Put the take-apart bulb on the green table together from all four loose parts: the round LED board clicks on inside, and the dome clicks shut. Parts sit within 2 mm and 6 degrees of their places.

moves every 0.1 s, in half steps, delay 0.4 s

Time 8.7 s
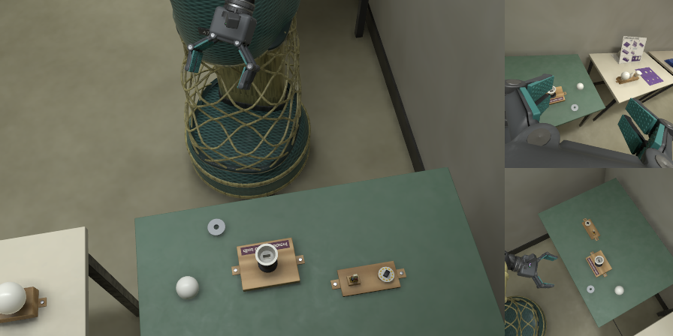C563 R467737427465556425409500542112e374671496

hold
B500500505
B500500517
B500500534
R504500499 B500500548
R506500500 B500500559
B500500565
B500500567
B500500564
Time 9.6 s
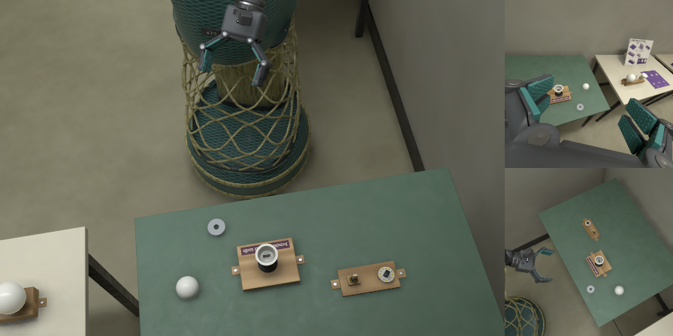C563 R480737428473556422406500533112e381671489

B500500557
B500500545
B500500529
R496500500
hold
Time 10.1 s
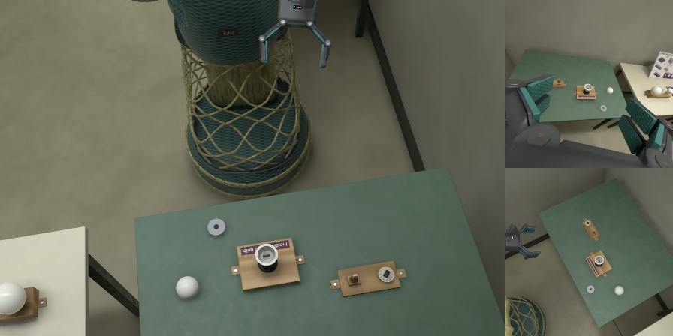C563 R513737437492556418400500510112e403671472

hold
hold
hold
hold
hold
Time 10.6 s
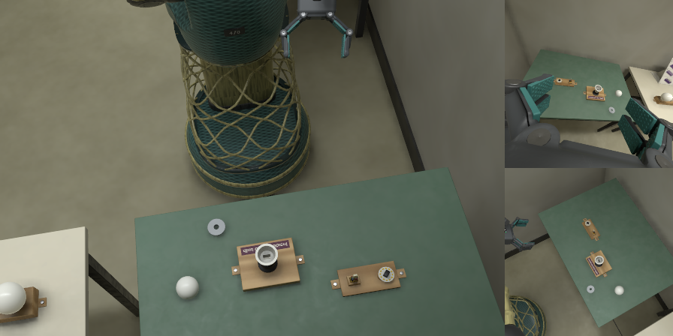C563 R520737440496556417400500505112e408671469

R504514483
R509528467
R514546446504498500500
R517558430506496500500
R518564421506494500500
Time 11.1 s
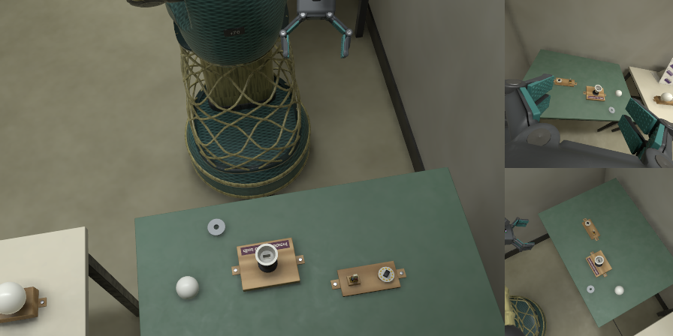C563 R520738438496556417400500505112e408671469

R521568418508494499500
R522570417508494499500
R520570416508494499500
R520570416508494499500
R521570418508494499500
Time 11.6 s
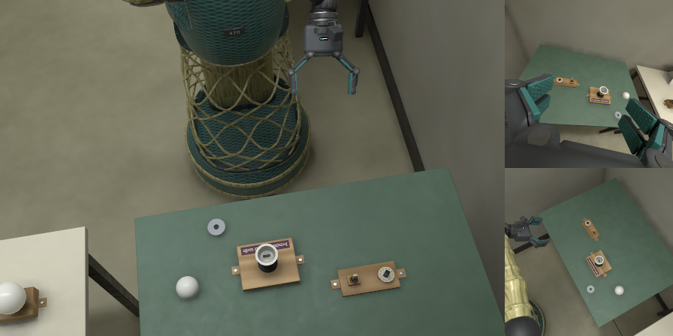C563 R525754419498561421400499502112e411681456

R521570418508494499500
R521572418506492500500
R519572418508492499500
R519572418508494499500
R521570420508494499500
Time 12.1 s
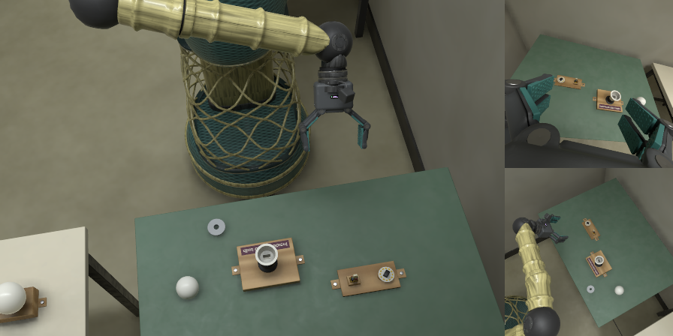C563 R530773396501567426400499497112e415696443

R521574420508494499500
R519574420506494500500
R518574423506494500500
R519576425507494497500
R519578425507494497500
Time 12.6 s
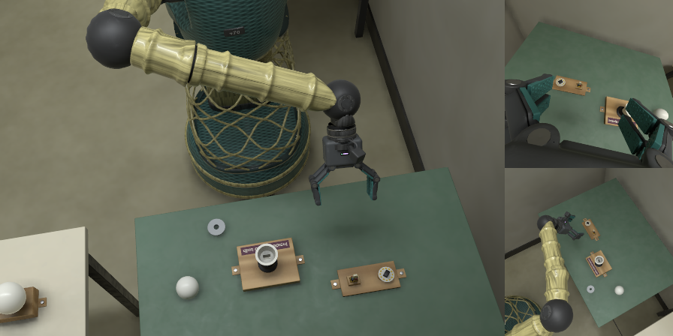C563 R536793374505573432400499491112e420713432

R515576432506494498500
R513572444504496499500
R510556464502498499500
R506540481500498500500
R502520493
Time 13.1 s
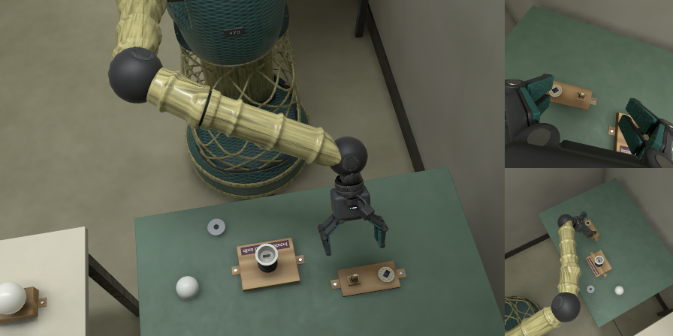C563 R541814353508578438401500486112e427732424

hold
R500500500
hold
R502502499500500500460
R505510492500500500460
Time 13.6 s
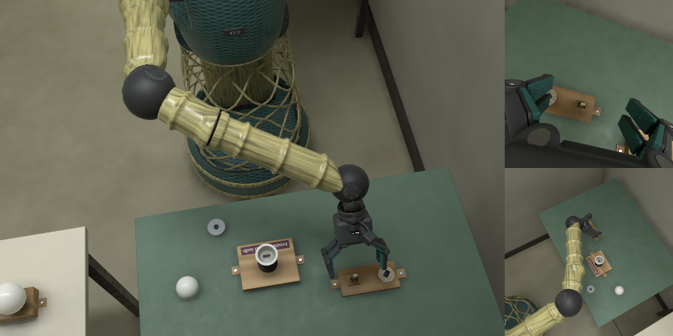C563 R542823348509579439401500485112e430740422

R508520486500500500460
R506528487500500500460
R502528495500500500460
R499522498500500500467
R500518500
R500512500
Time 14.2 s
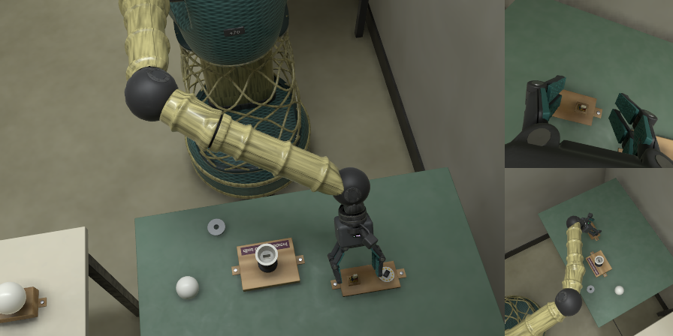C563 R543827346509579439401500485065e432743421

hold
hold
hold
hold
R500500500500500500474
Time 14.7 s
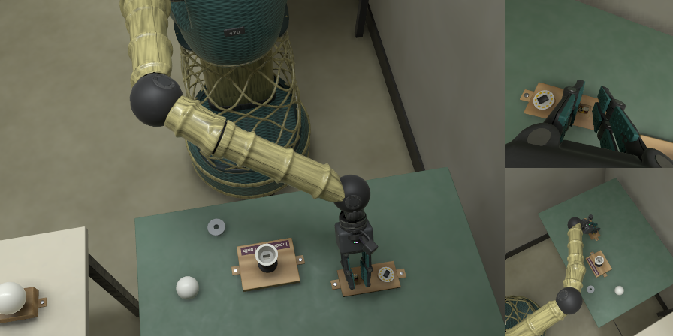C563 R544832345509579439401500485026e433745421

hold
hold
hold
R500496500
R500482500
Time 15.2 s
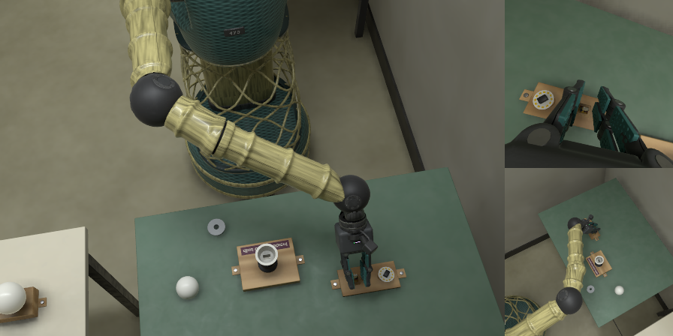C563 R543832345509579439401500485012e433745421

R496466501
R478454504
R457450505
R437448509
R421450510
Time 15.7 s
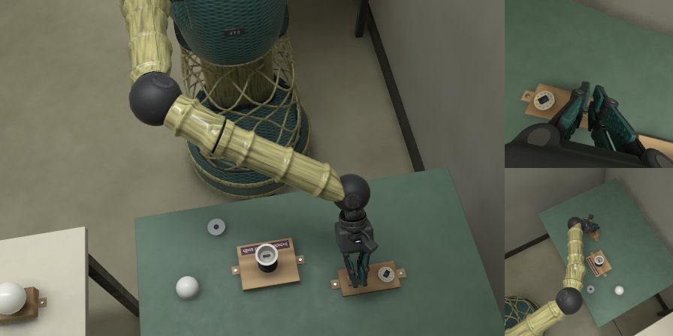C563 R543828345509579439401500485009e432743421

R413454513e408464506
R411458512
R409462513
R411464512
R415470512
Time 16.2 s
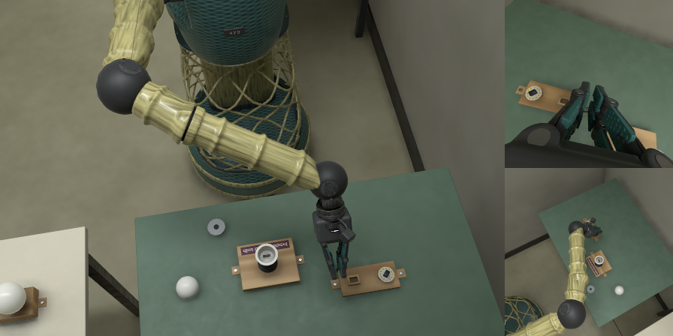C563 R525814348509579439401500485009e412732423

R424478509
R443490506
R463500505
R482504503
hold
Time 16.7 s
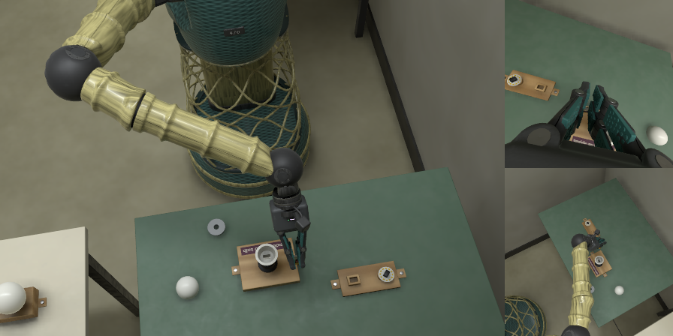C563 R502806351510579439401500485009e389725427

hold
R503500501
hold
hold
hold
R503500501
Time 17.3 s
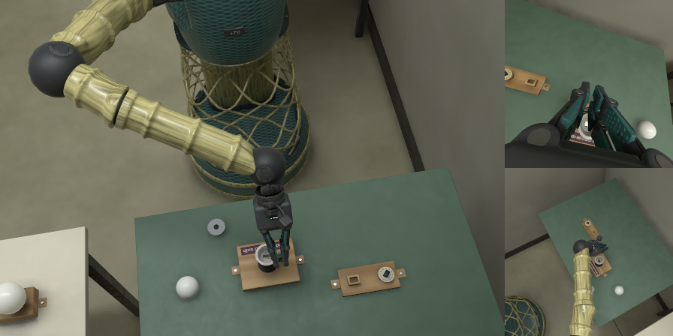C563 R497806351509579439401500485009e385724428

hold
hold
hold
R486498509
R472498521
R464506528
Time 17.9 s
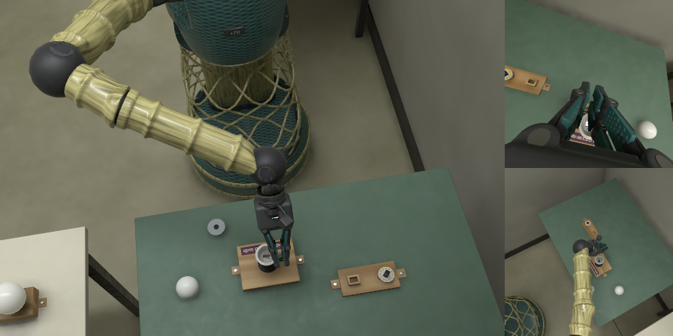C563 R497806351509579439401500485009e385724428

R463518527
R477530517500500500500
R490536508
R499532503
R501524502
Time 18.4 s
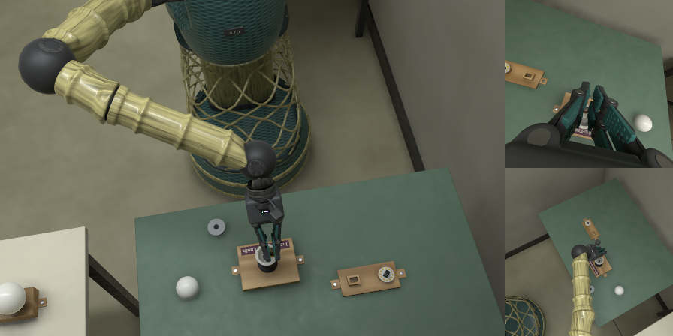C563 R490808357509579439401500485009e378724430

R501518502
R500516500
R500516500
R500518500
R501520502
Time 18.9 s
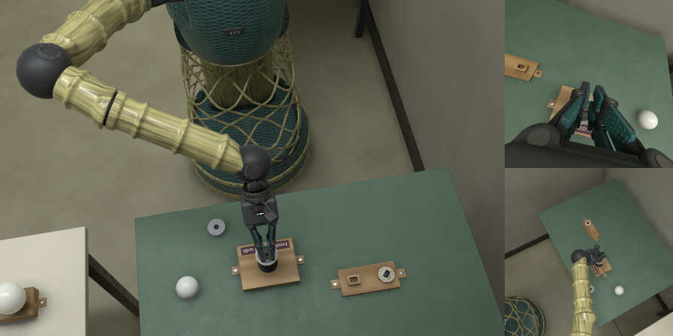C563 R488815358509579439401500485009e377727429

R501520502
R500512500
R500504500
hold
hold
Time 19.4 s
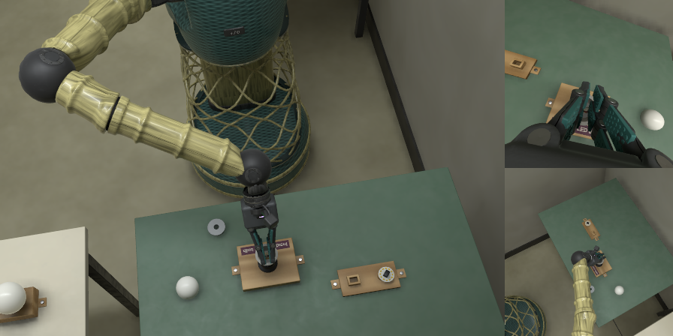C563 R488821358509579439401500485009e378729428

R500500500500500500540
R500500500500500500540
R500498500500500500540
R500498500500500500540
R500500500500500500527
hold
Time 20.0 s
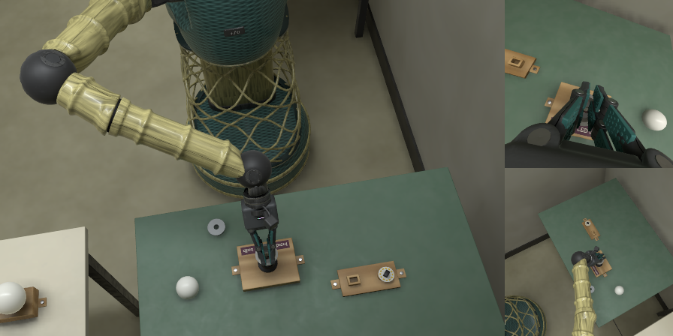C563 R488821357509579439401500485014e378730427

hold
hold
hold
hold
R501486502
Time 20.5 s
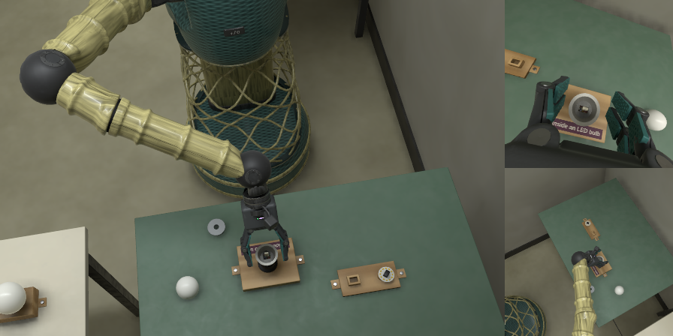C563 R488821357509579439401500485074e378730427

R496474506
R480478516
R464492528
R445506542503498501500
R433516550
R427524557504498500500e420514526
R428528559e421518527
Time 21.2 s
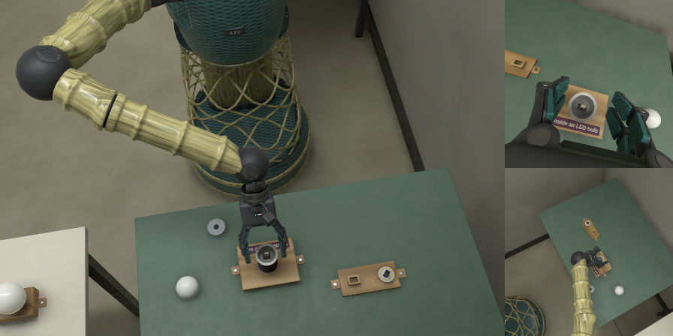C563 R485817360509579439401500485074e373727430

R429536556504498500500
R432540553
R441546548503498501500
R454546536503498501500
R472542523
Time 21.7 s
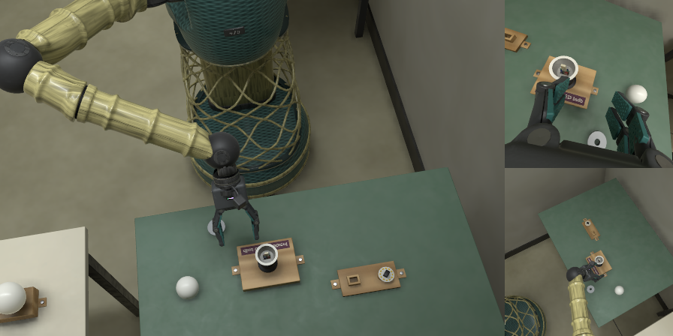C563 R467823374510580441401500483074e352730437

R487532511
R495520504
R499506503502500499500
hold
hold
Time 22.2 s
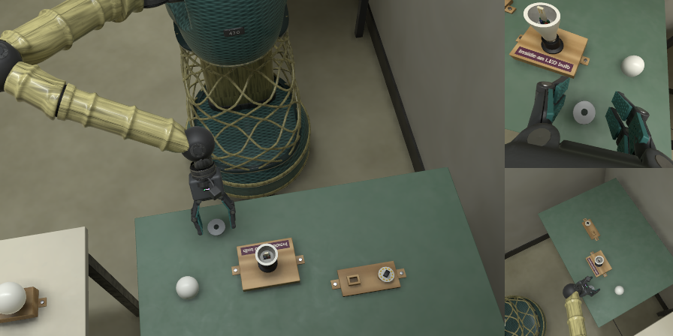C563 R454835384511581443402500481074e342736440

R502516499500500500488
R501532497
R499534498
R500526500
R501512502
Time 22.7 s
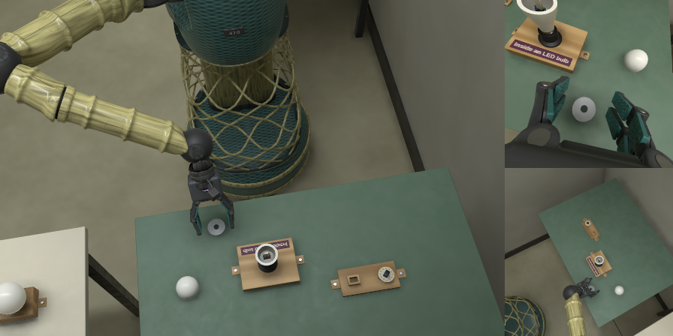C563 R454837384511582443402501482073e342737440

hold
hold
R500500500500500500460
R500500500500500500460
R501500502500500500460
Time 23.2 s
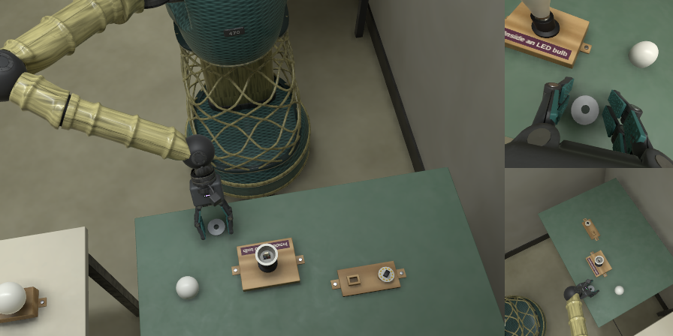C563 R454843384511582443402501482062e343740438

R501498502500500500490
R502488499500500500490
R502470499500500500490
R507448495
R515428490
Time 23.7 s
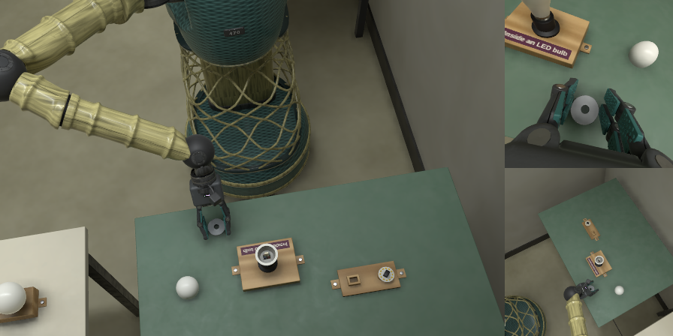C563 R454843384511582443402501482048e343740438

R528418479501502502500
R543418467
R558428455500502500500
R568442447500502500500e564476476
R575458442498502501500
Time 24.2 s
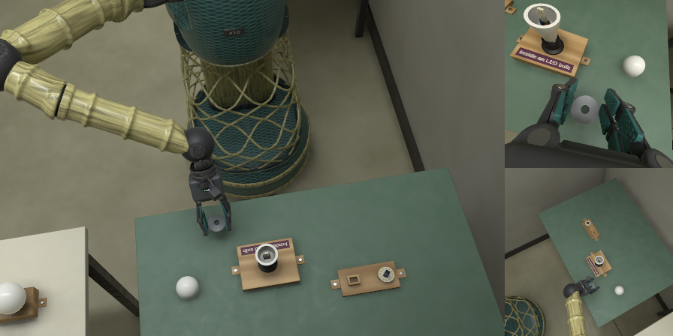C563 R457828382511582443402501482048e345731441

R580472438498502501500
R578484441497502499500
R572496446497502499500
R556508456
R538516471
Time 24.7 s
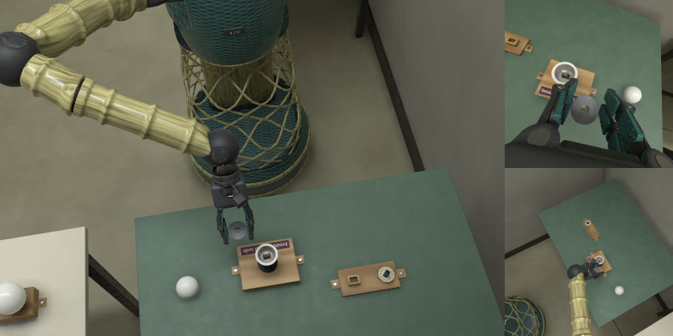C563 R475814367509582443401500484048e363724435

R518516485
R505508496
R502502499
R500500500
hold
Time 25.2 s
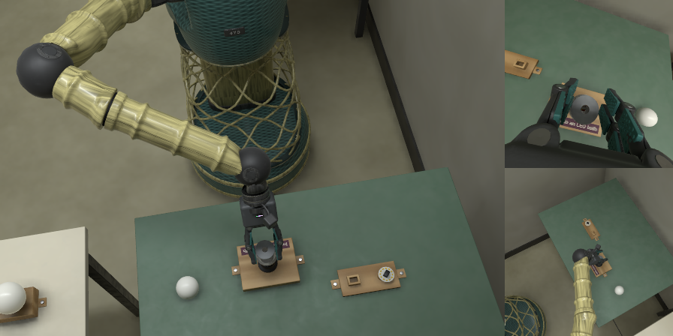C563 R489816357509582443401500485048e378727429

hold
hold
R498498501
hold
hold
hold
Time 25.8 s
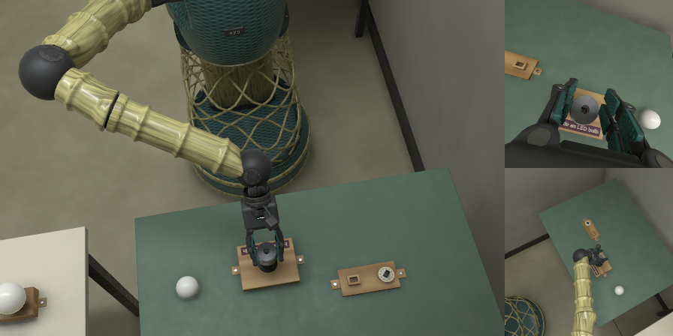C563 R489816357509581442401500485048e378727428

R501510502
R501520502
R501520502
R500516500
R501512502
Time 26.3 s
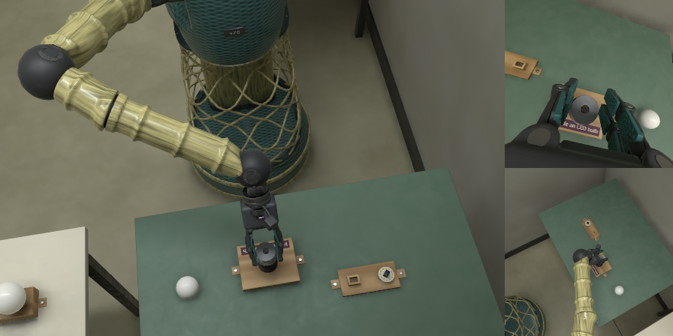C563 R488817357509581443401500485048e378727428

R501510502
hold
hold
hold
R500500500502500499526
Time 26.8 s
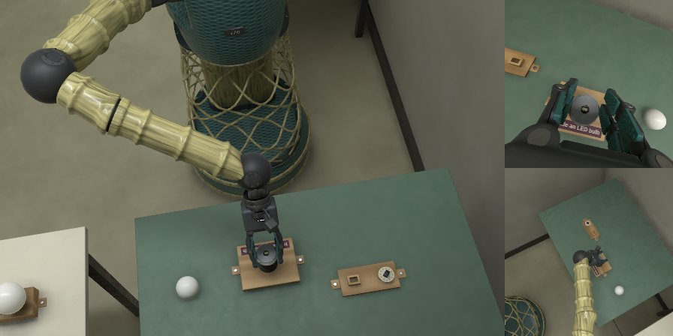C563 R488821357509581442401500485048e378729427

hold
hold
hold
hold
hold
hold
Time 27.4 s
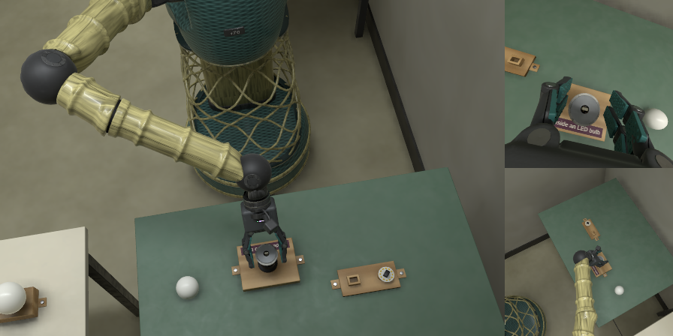C563 R488822357509582443401500485074e378729427

hold
R504484499
R510470498
R531470497500494500500
R554478495498486501500
R576488493498478501500
R591494492497470499500
R597498492499466498500
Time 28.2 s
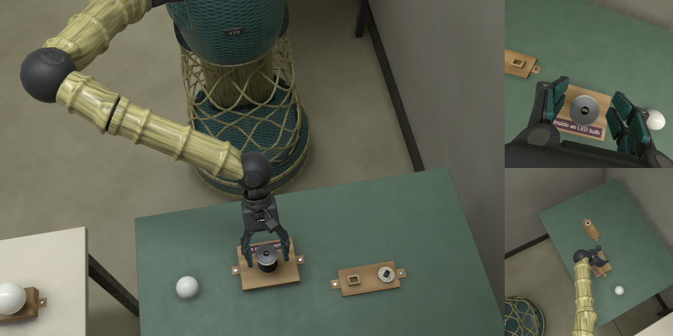C563 R490818357509582443401501484074e380727428

R596500490499466498500
R596504490497466497500
R597506492497464497500e546542481
R595508492497464497500
R595514490497464497500
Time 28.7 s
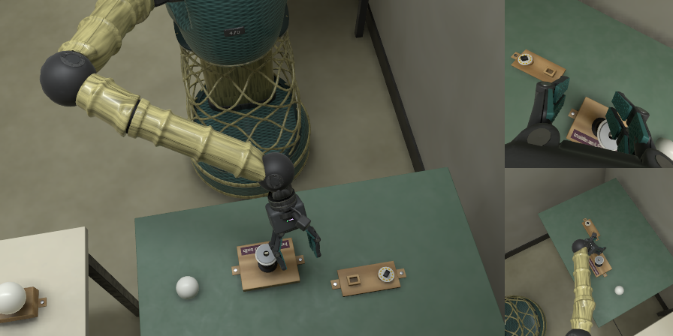C563 R513815354523581447408500460074e394731424

R595518490497464497500
R595520492499464496500
R593526491499464496500
R588532491497466497500
R576540493497470499500
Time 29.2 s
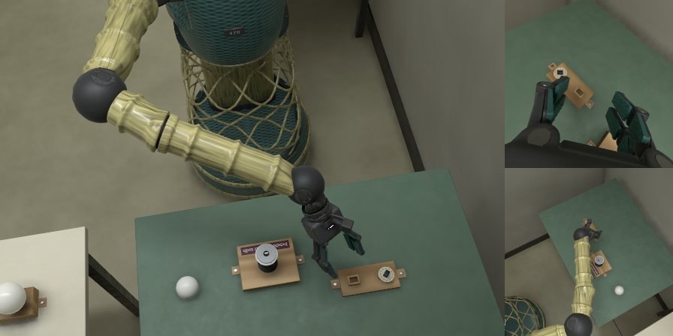C563 R539818352540580456426500433074e409743419

R564546495497474499500
R540544498497484497500
R519536499
R504518499499498498500
R501506502
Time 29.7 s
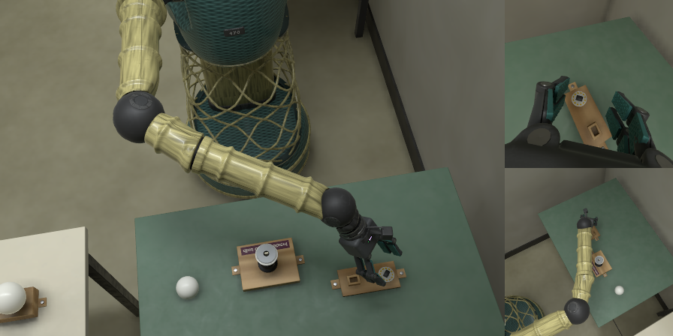C563 R562826350553580470450500413074e425761417

R500502500500500500500
hold
R501502502500502500460
R501516502500512500460
R500530500500520500460
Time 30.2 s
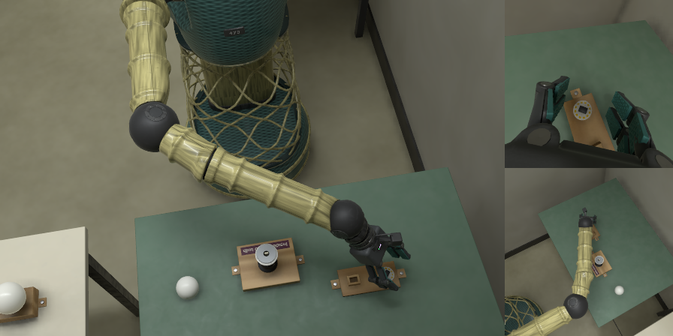C563 R566833350555579472455500411074e427766417

R501532502500516500467
R498526501
R497514499
hold
hold
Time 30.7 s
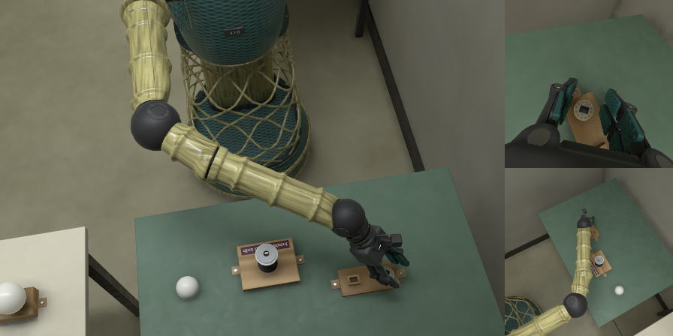C563 R566837350552579467447500415034e429764417

hold
hold
hold
hold
R500500500500500500470
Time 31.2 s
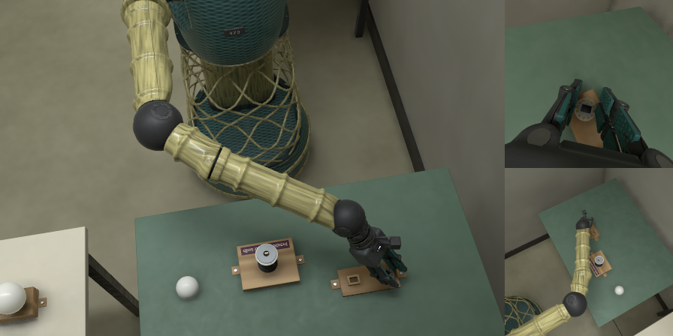C563 R566840350552579467446500416031e429765417

hold
hold
hold
R498490501
R494472502
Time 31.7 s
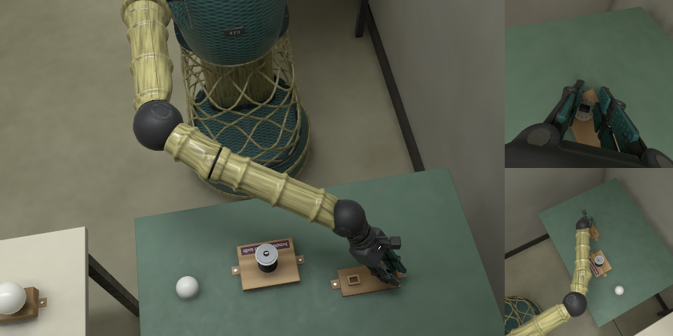C563 R566840350552579467446500416016e429765417

R475454503500508500500
R451446505501518502500
R429446509501526502500
R414452509500530500500
R404460510500532500500
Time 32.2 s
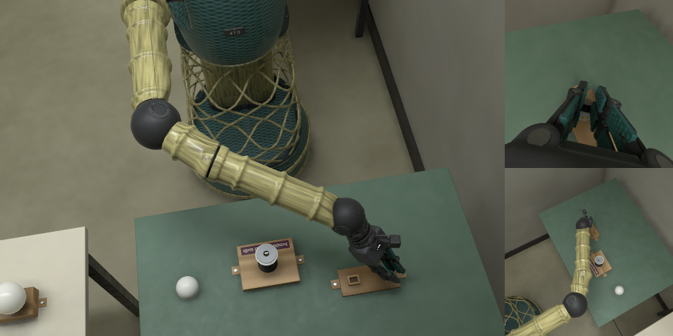C563 R563835350551579465443500418016e427761417

R400466512503534501500
R402468511503534503500
R399472510501534504500
R397476511501534502500
R397480511501534502500e436468517
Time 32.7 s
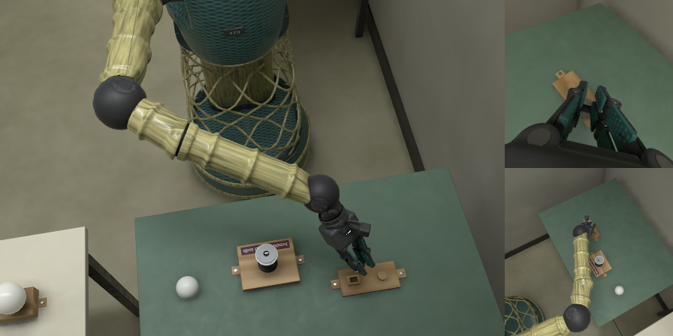C563 R540822352540578452423501437016e409741420

R395482511501534502500
R397486511503534501500
R402490511503532501500
R408496511501528502500
R424504509501520502500
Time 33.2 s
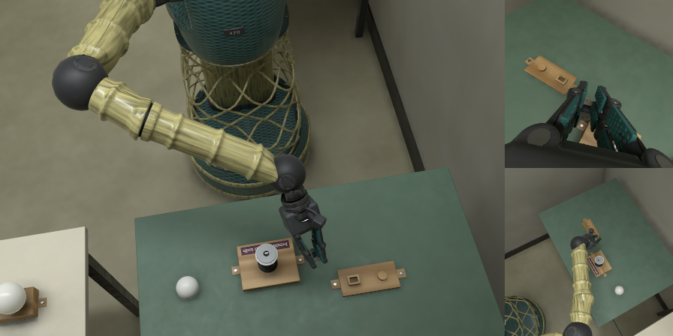C563 R512816355523578442407500464016e391729425

R449510506501512502500
R474512503
hold
hold
hold
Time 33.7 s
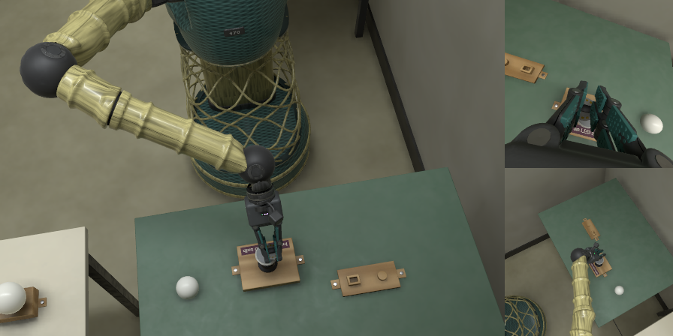C563 R490815357510579439401501484016e378725429

R500506500
R500512500
R501514502
R501510502
R500508500
R500508500
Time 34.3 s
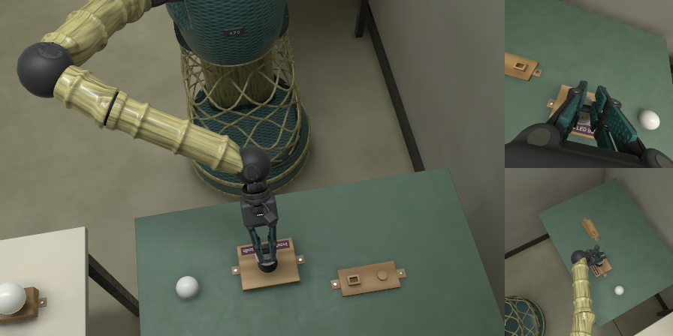C563 R488817357509579439401500485016e378726429

hold
R500508500
hold
hold
R500506500
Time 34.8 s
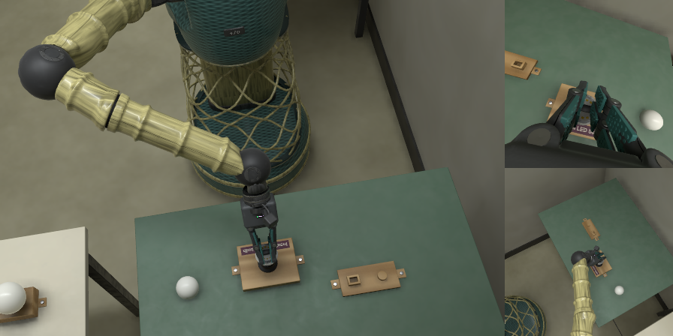C563 R488819358510579439401500485016e378727428

R500512500
R501518502
R500522500
R500522500
hold
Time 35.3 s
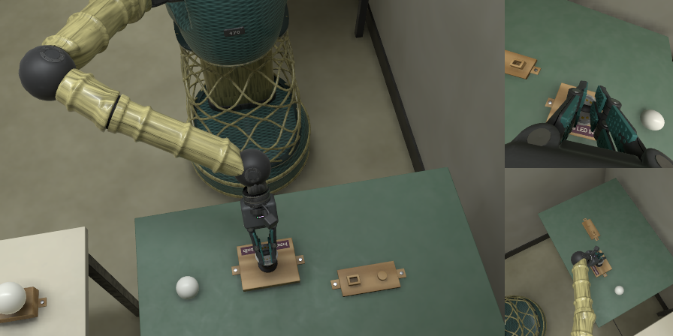C563 R488820358510579439401500485016e378728428

R499514498
R499508498
R499504498
R500502500
R500500500
hold
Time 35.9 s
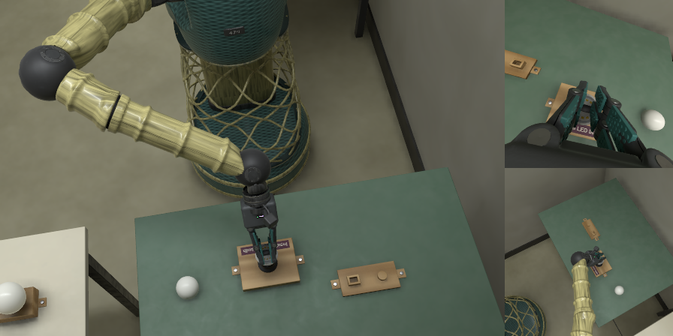C563 R488820358510578439401500485016e378728428

hold
R500500500500500500540
R500500500500500500540
R500500500501500502540
R502500499501500502535
hold
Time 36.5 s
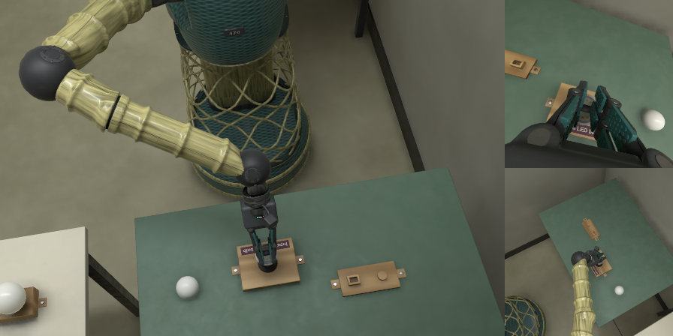C563 R488820358510579439401500485019e378728428

hold
hold
hold
R498484501500500500510
R493468498
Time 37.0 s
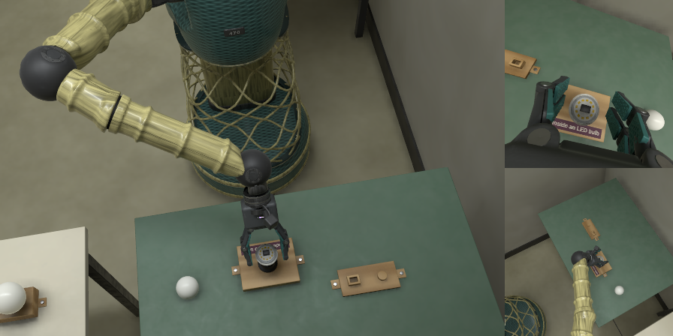C563 R488820357509579439401500485074e378727428

R473466495
R448474492502502499500
R424484486
R410490482502500499500
R404500482504500500500
R402508483e422518527
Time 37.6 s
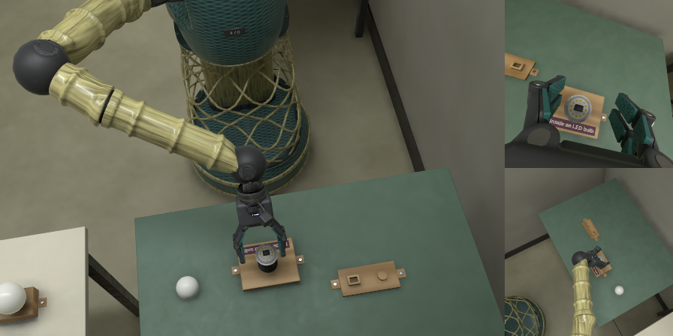C563 R482814356509579440401500485084e372724431

R404516482504502500500e426524525
R406524482
R410536482503500501500
R418548486503500503500
R434556488
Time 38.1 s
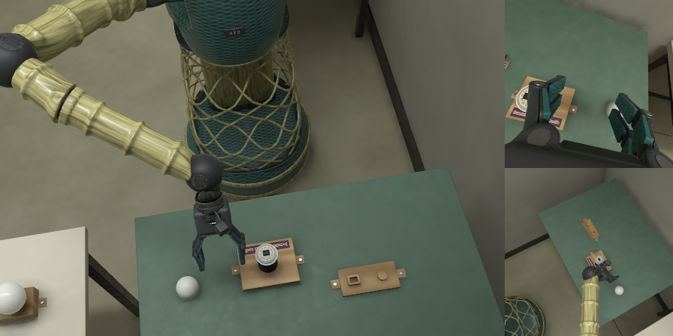C563 R456814352509581442401501486084e351728439

R454560491503502501500
R475552496
R491536499502500499500
R499518503
R501504502
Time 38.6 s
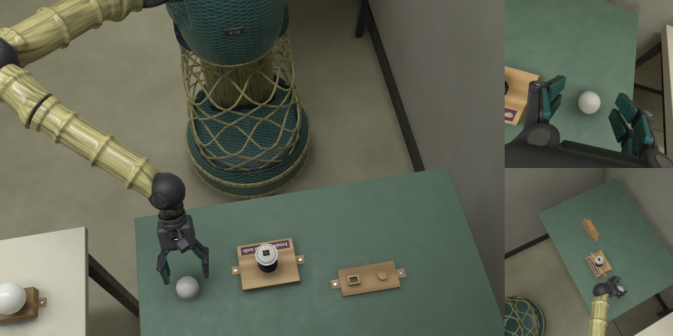C563 R436828348508583444401500486084e340735442

hold
hold
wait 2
R504498499
hold
R503500501
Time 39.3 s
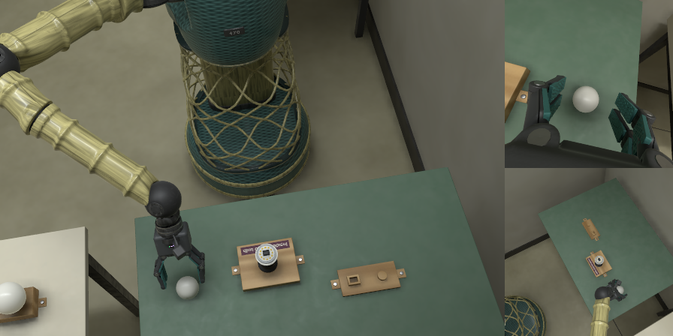C563 R435833347508583445401500486084e339738442

hold
hold
R498518501500500500486
R498536501
R498544501
R498542501
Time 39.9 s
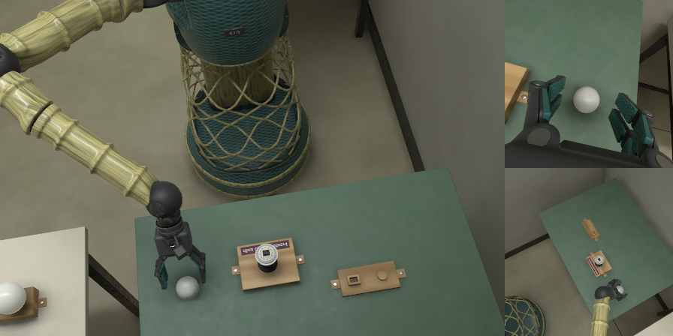C563 R435833347508583445401500486084e339738442

R501532502
R503522501
R502512499
R500504500
hold
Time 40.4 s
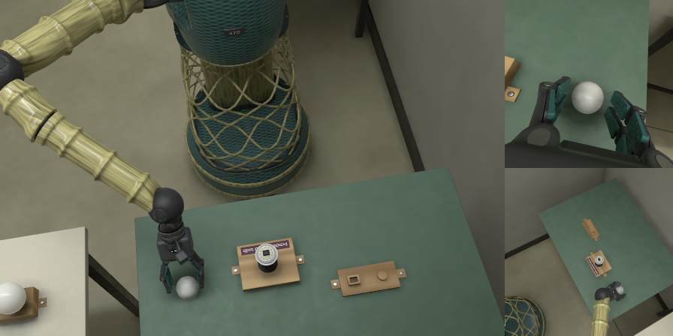C563 R435843347508583445401500486070e340742439

hold
R500498500500500500460
R500500500500500500460
R501500502500500500460
R501500502500500500490
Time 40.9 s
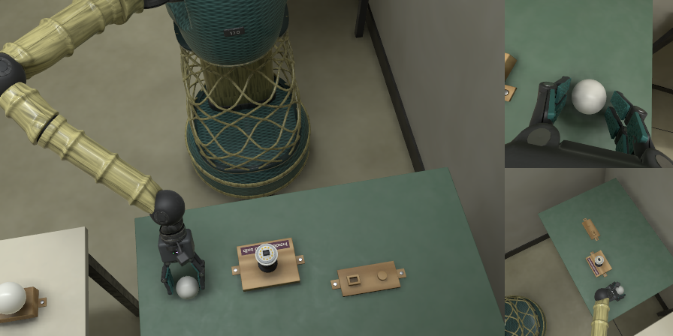C563 R435845347508583445401500486070e341743439

R502496499500500500490
R502482499500500500490
R504462500
R515438505
R529424508e507466508
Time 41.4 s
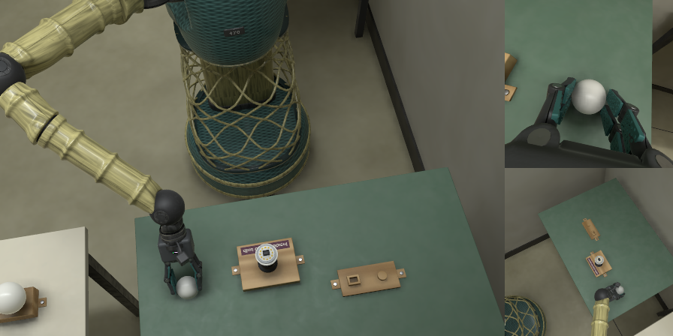C563 R435844347508583445401501486055e341743439

R547422512e520464501
R564428517501500502500e534462494
R576440521
R586450524
R592460523500498500500
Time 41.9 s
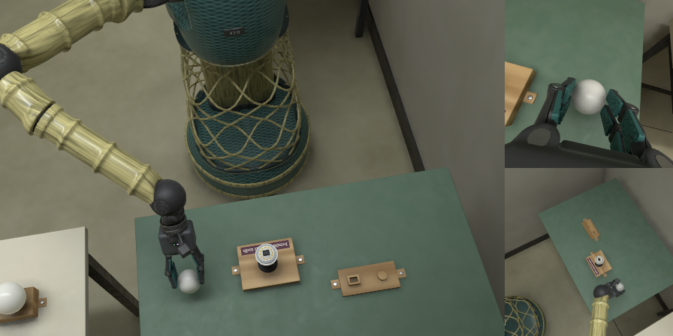C563 R441828349508583445401501486055e342736441

R593470525
R597480526
R595486526
R588494525
R579502522
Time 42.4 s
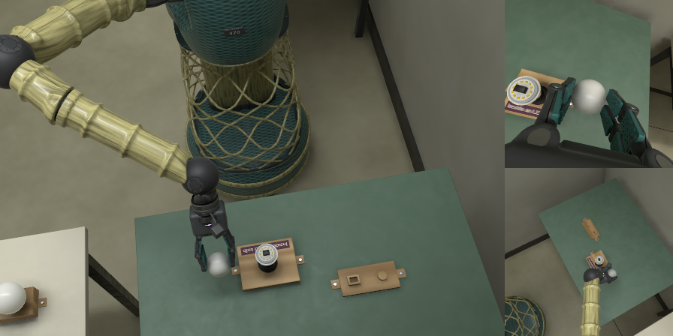C563 R464815356508583445401500486055e357726436

R558510517
R536514510
R515508505499498498500
hold
R500498500
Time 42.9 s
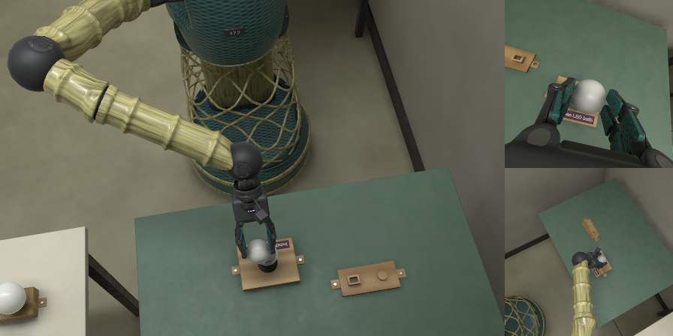C563 R486815362508583445401500486055e376723431

hold
R502502499
R500510500
R498516501
R498518501
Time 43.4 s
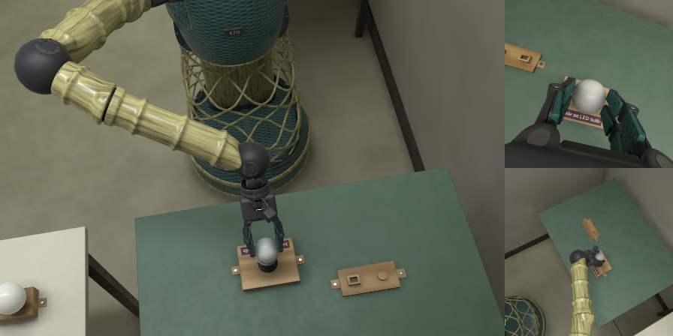C563 R488816362509583445401501485055e377724430

R501514502
R501512502
R501510502
R500508500
R500508500
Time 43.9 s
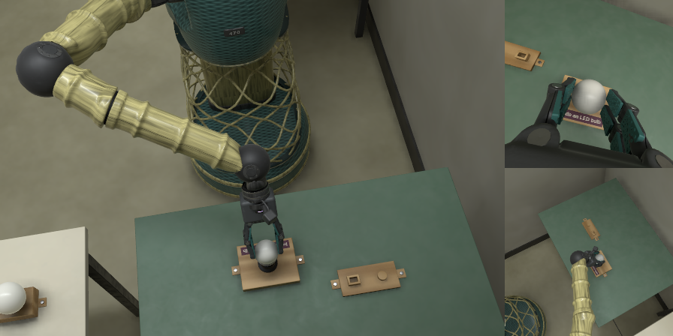C563 R488819362509583445401500485055e377726429

R501510502
R501514502
R500520500
R500526500
R502526499
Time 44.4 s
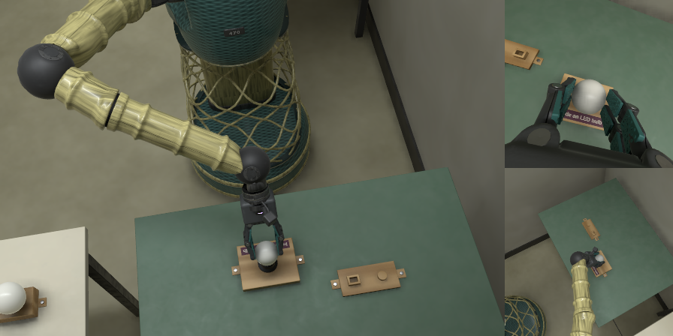C563 R488821362509583444401501485055e378727429

hold
hold
R502514499
R502506499
R502498499
R502494499503500501500e499502498
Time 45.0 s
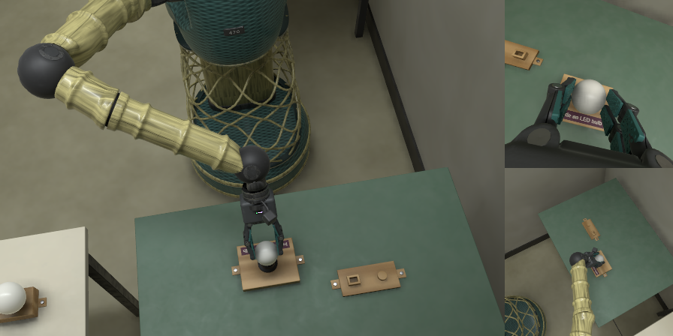C563 R488822362509582443401501485055e378727429

hold
hold
R503494501
hold
R503494501498500501535
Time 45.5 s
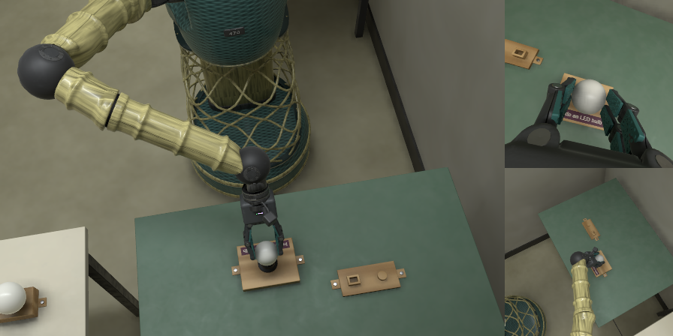C563 R488821362509583445401500485055e377727429

hold
hold
hold
R497498499
R498482501
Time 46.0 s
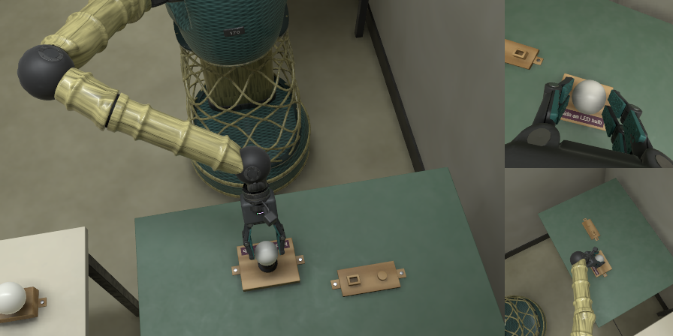C563 R488821362508583445401500485083e378727429

R500462504
R500440513
R499424520
R497420527
R497428531
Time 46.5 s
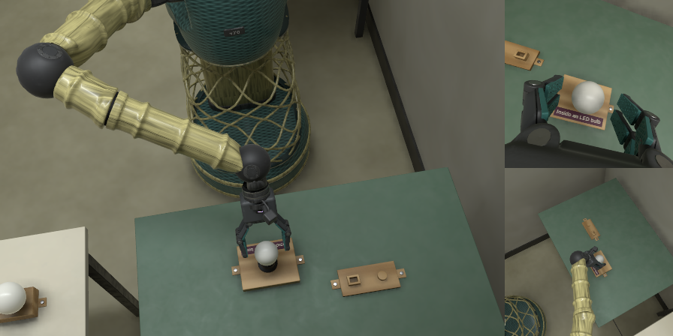C563 R488817362508583444401500485090e377725430

R497446527
R498464518
R499482509
hold
hold
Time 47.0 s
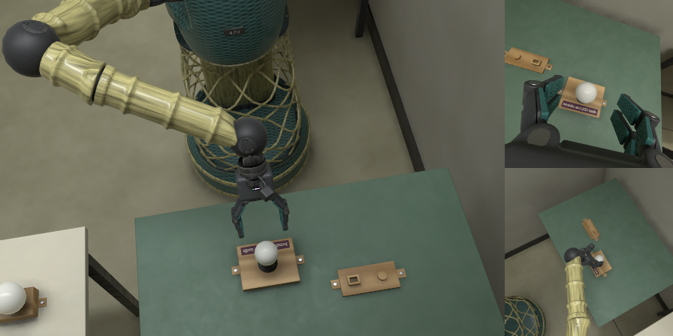C563 R487798370509583444401500485090e372714436

hold
hold
hold
R500502500
hold
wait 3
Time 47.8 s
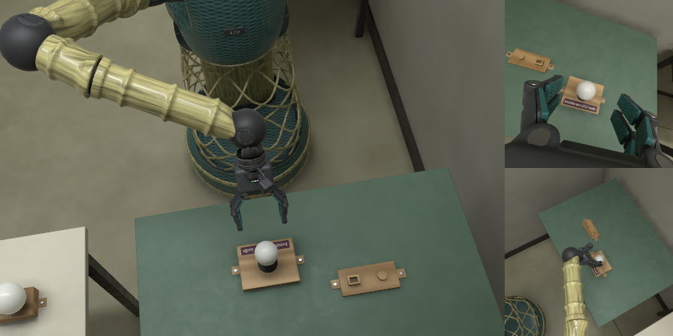C563 R486796371508583444401500485090e372713437

hold
hold
hold
hold
hold
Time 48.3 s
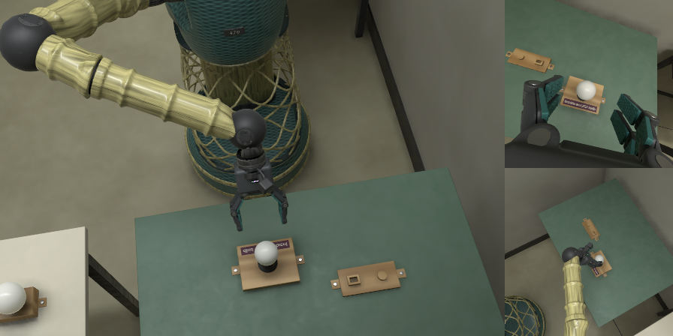C563 R486796371508583445401500485090e372713437

hold
hold
hold
hold
hold
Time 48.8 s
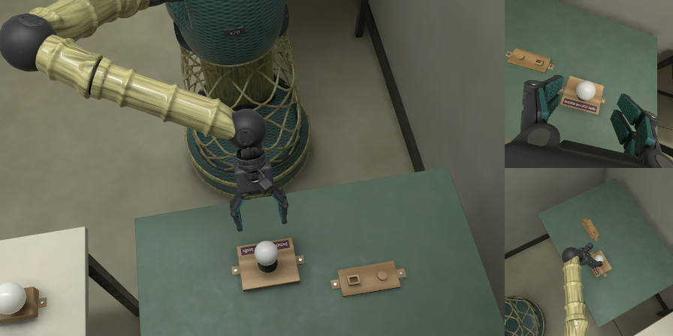C563 R486796371508583445401500485090e372713437

done
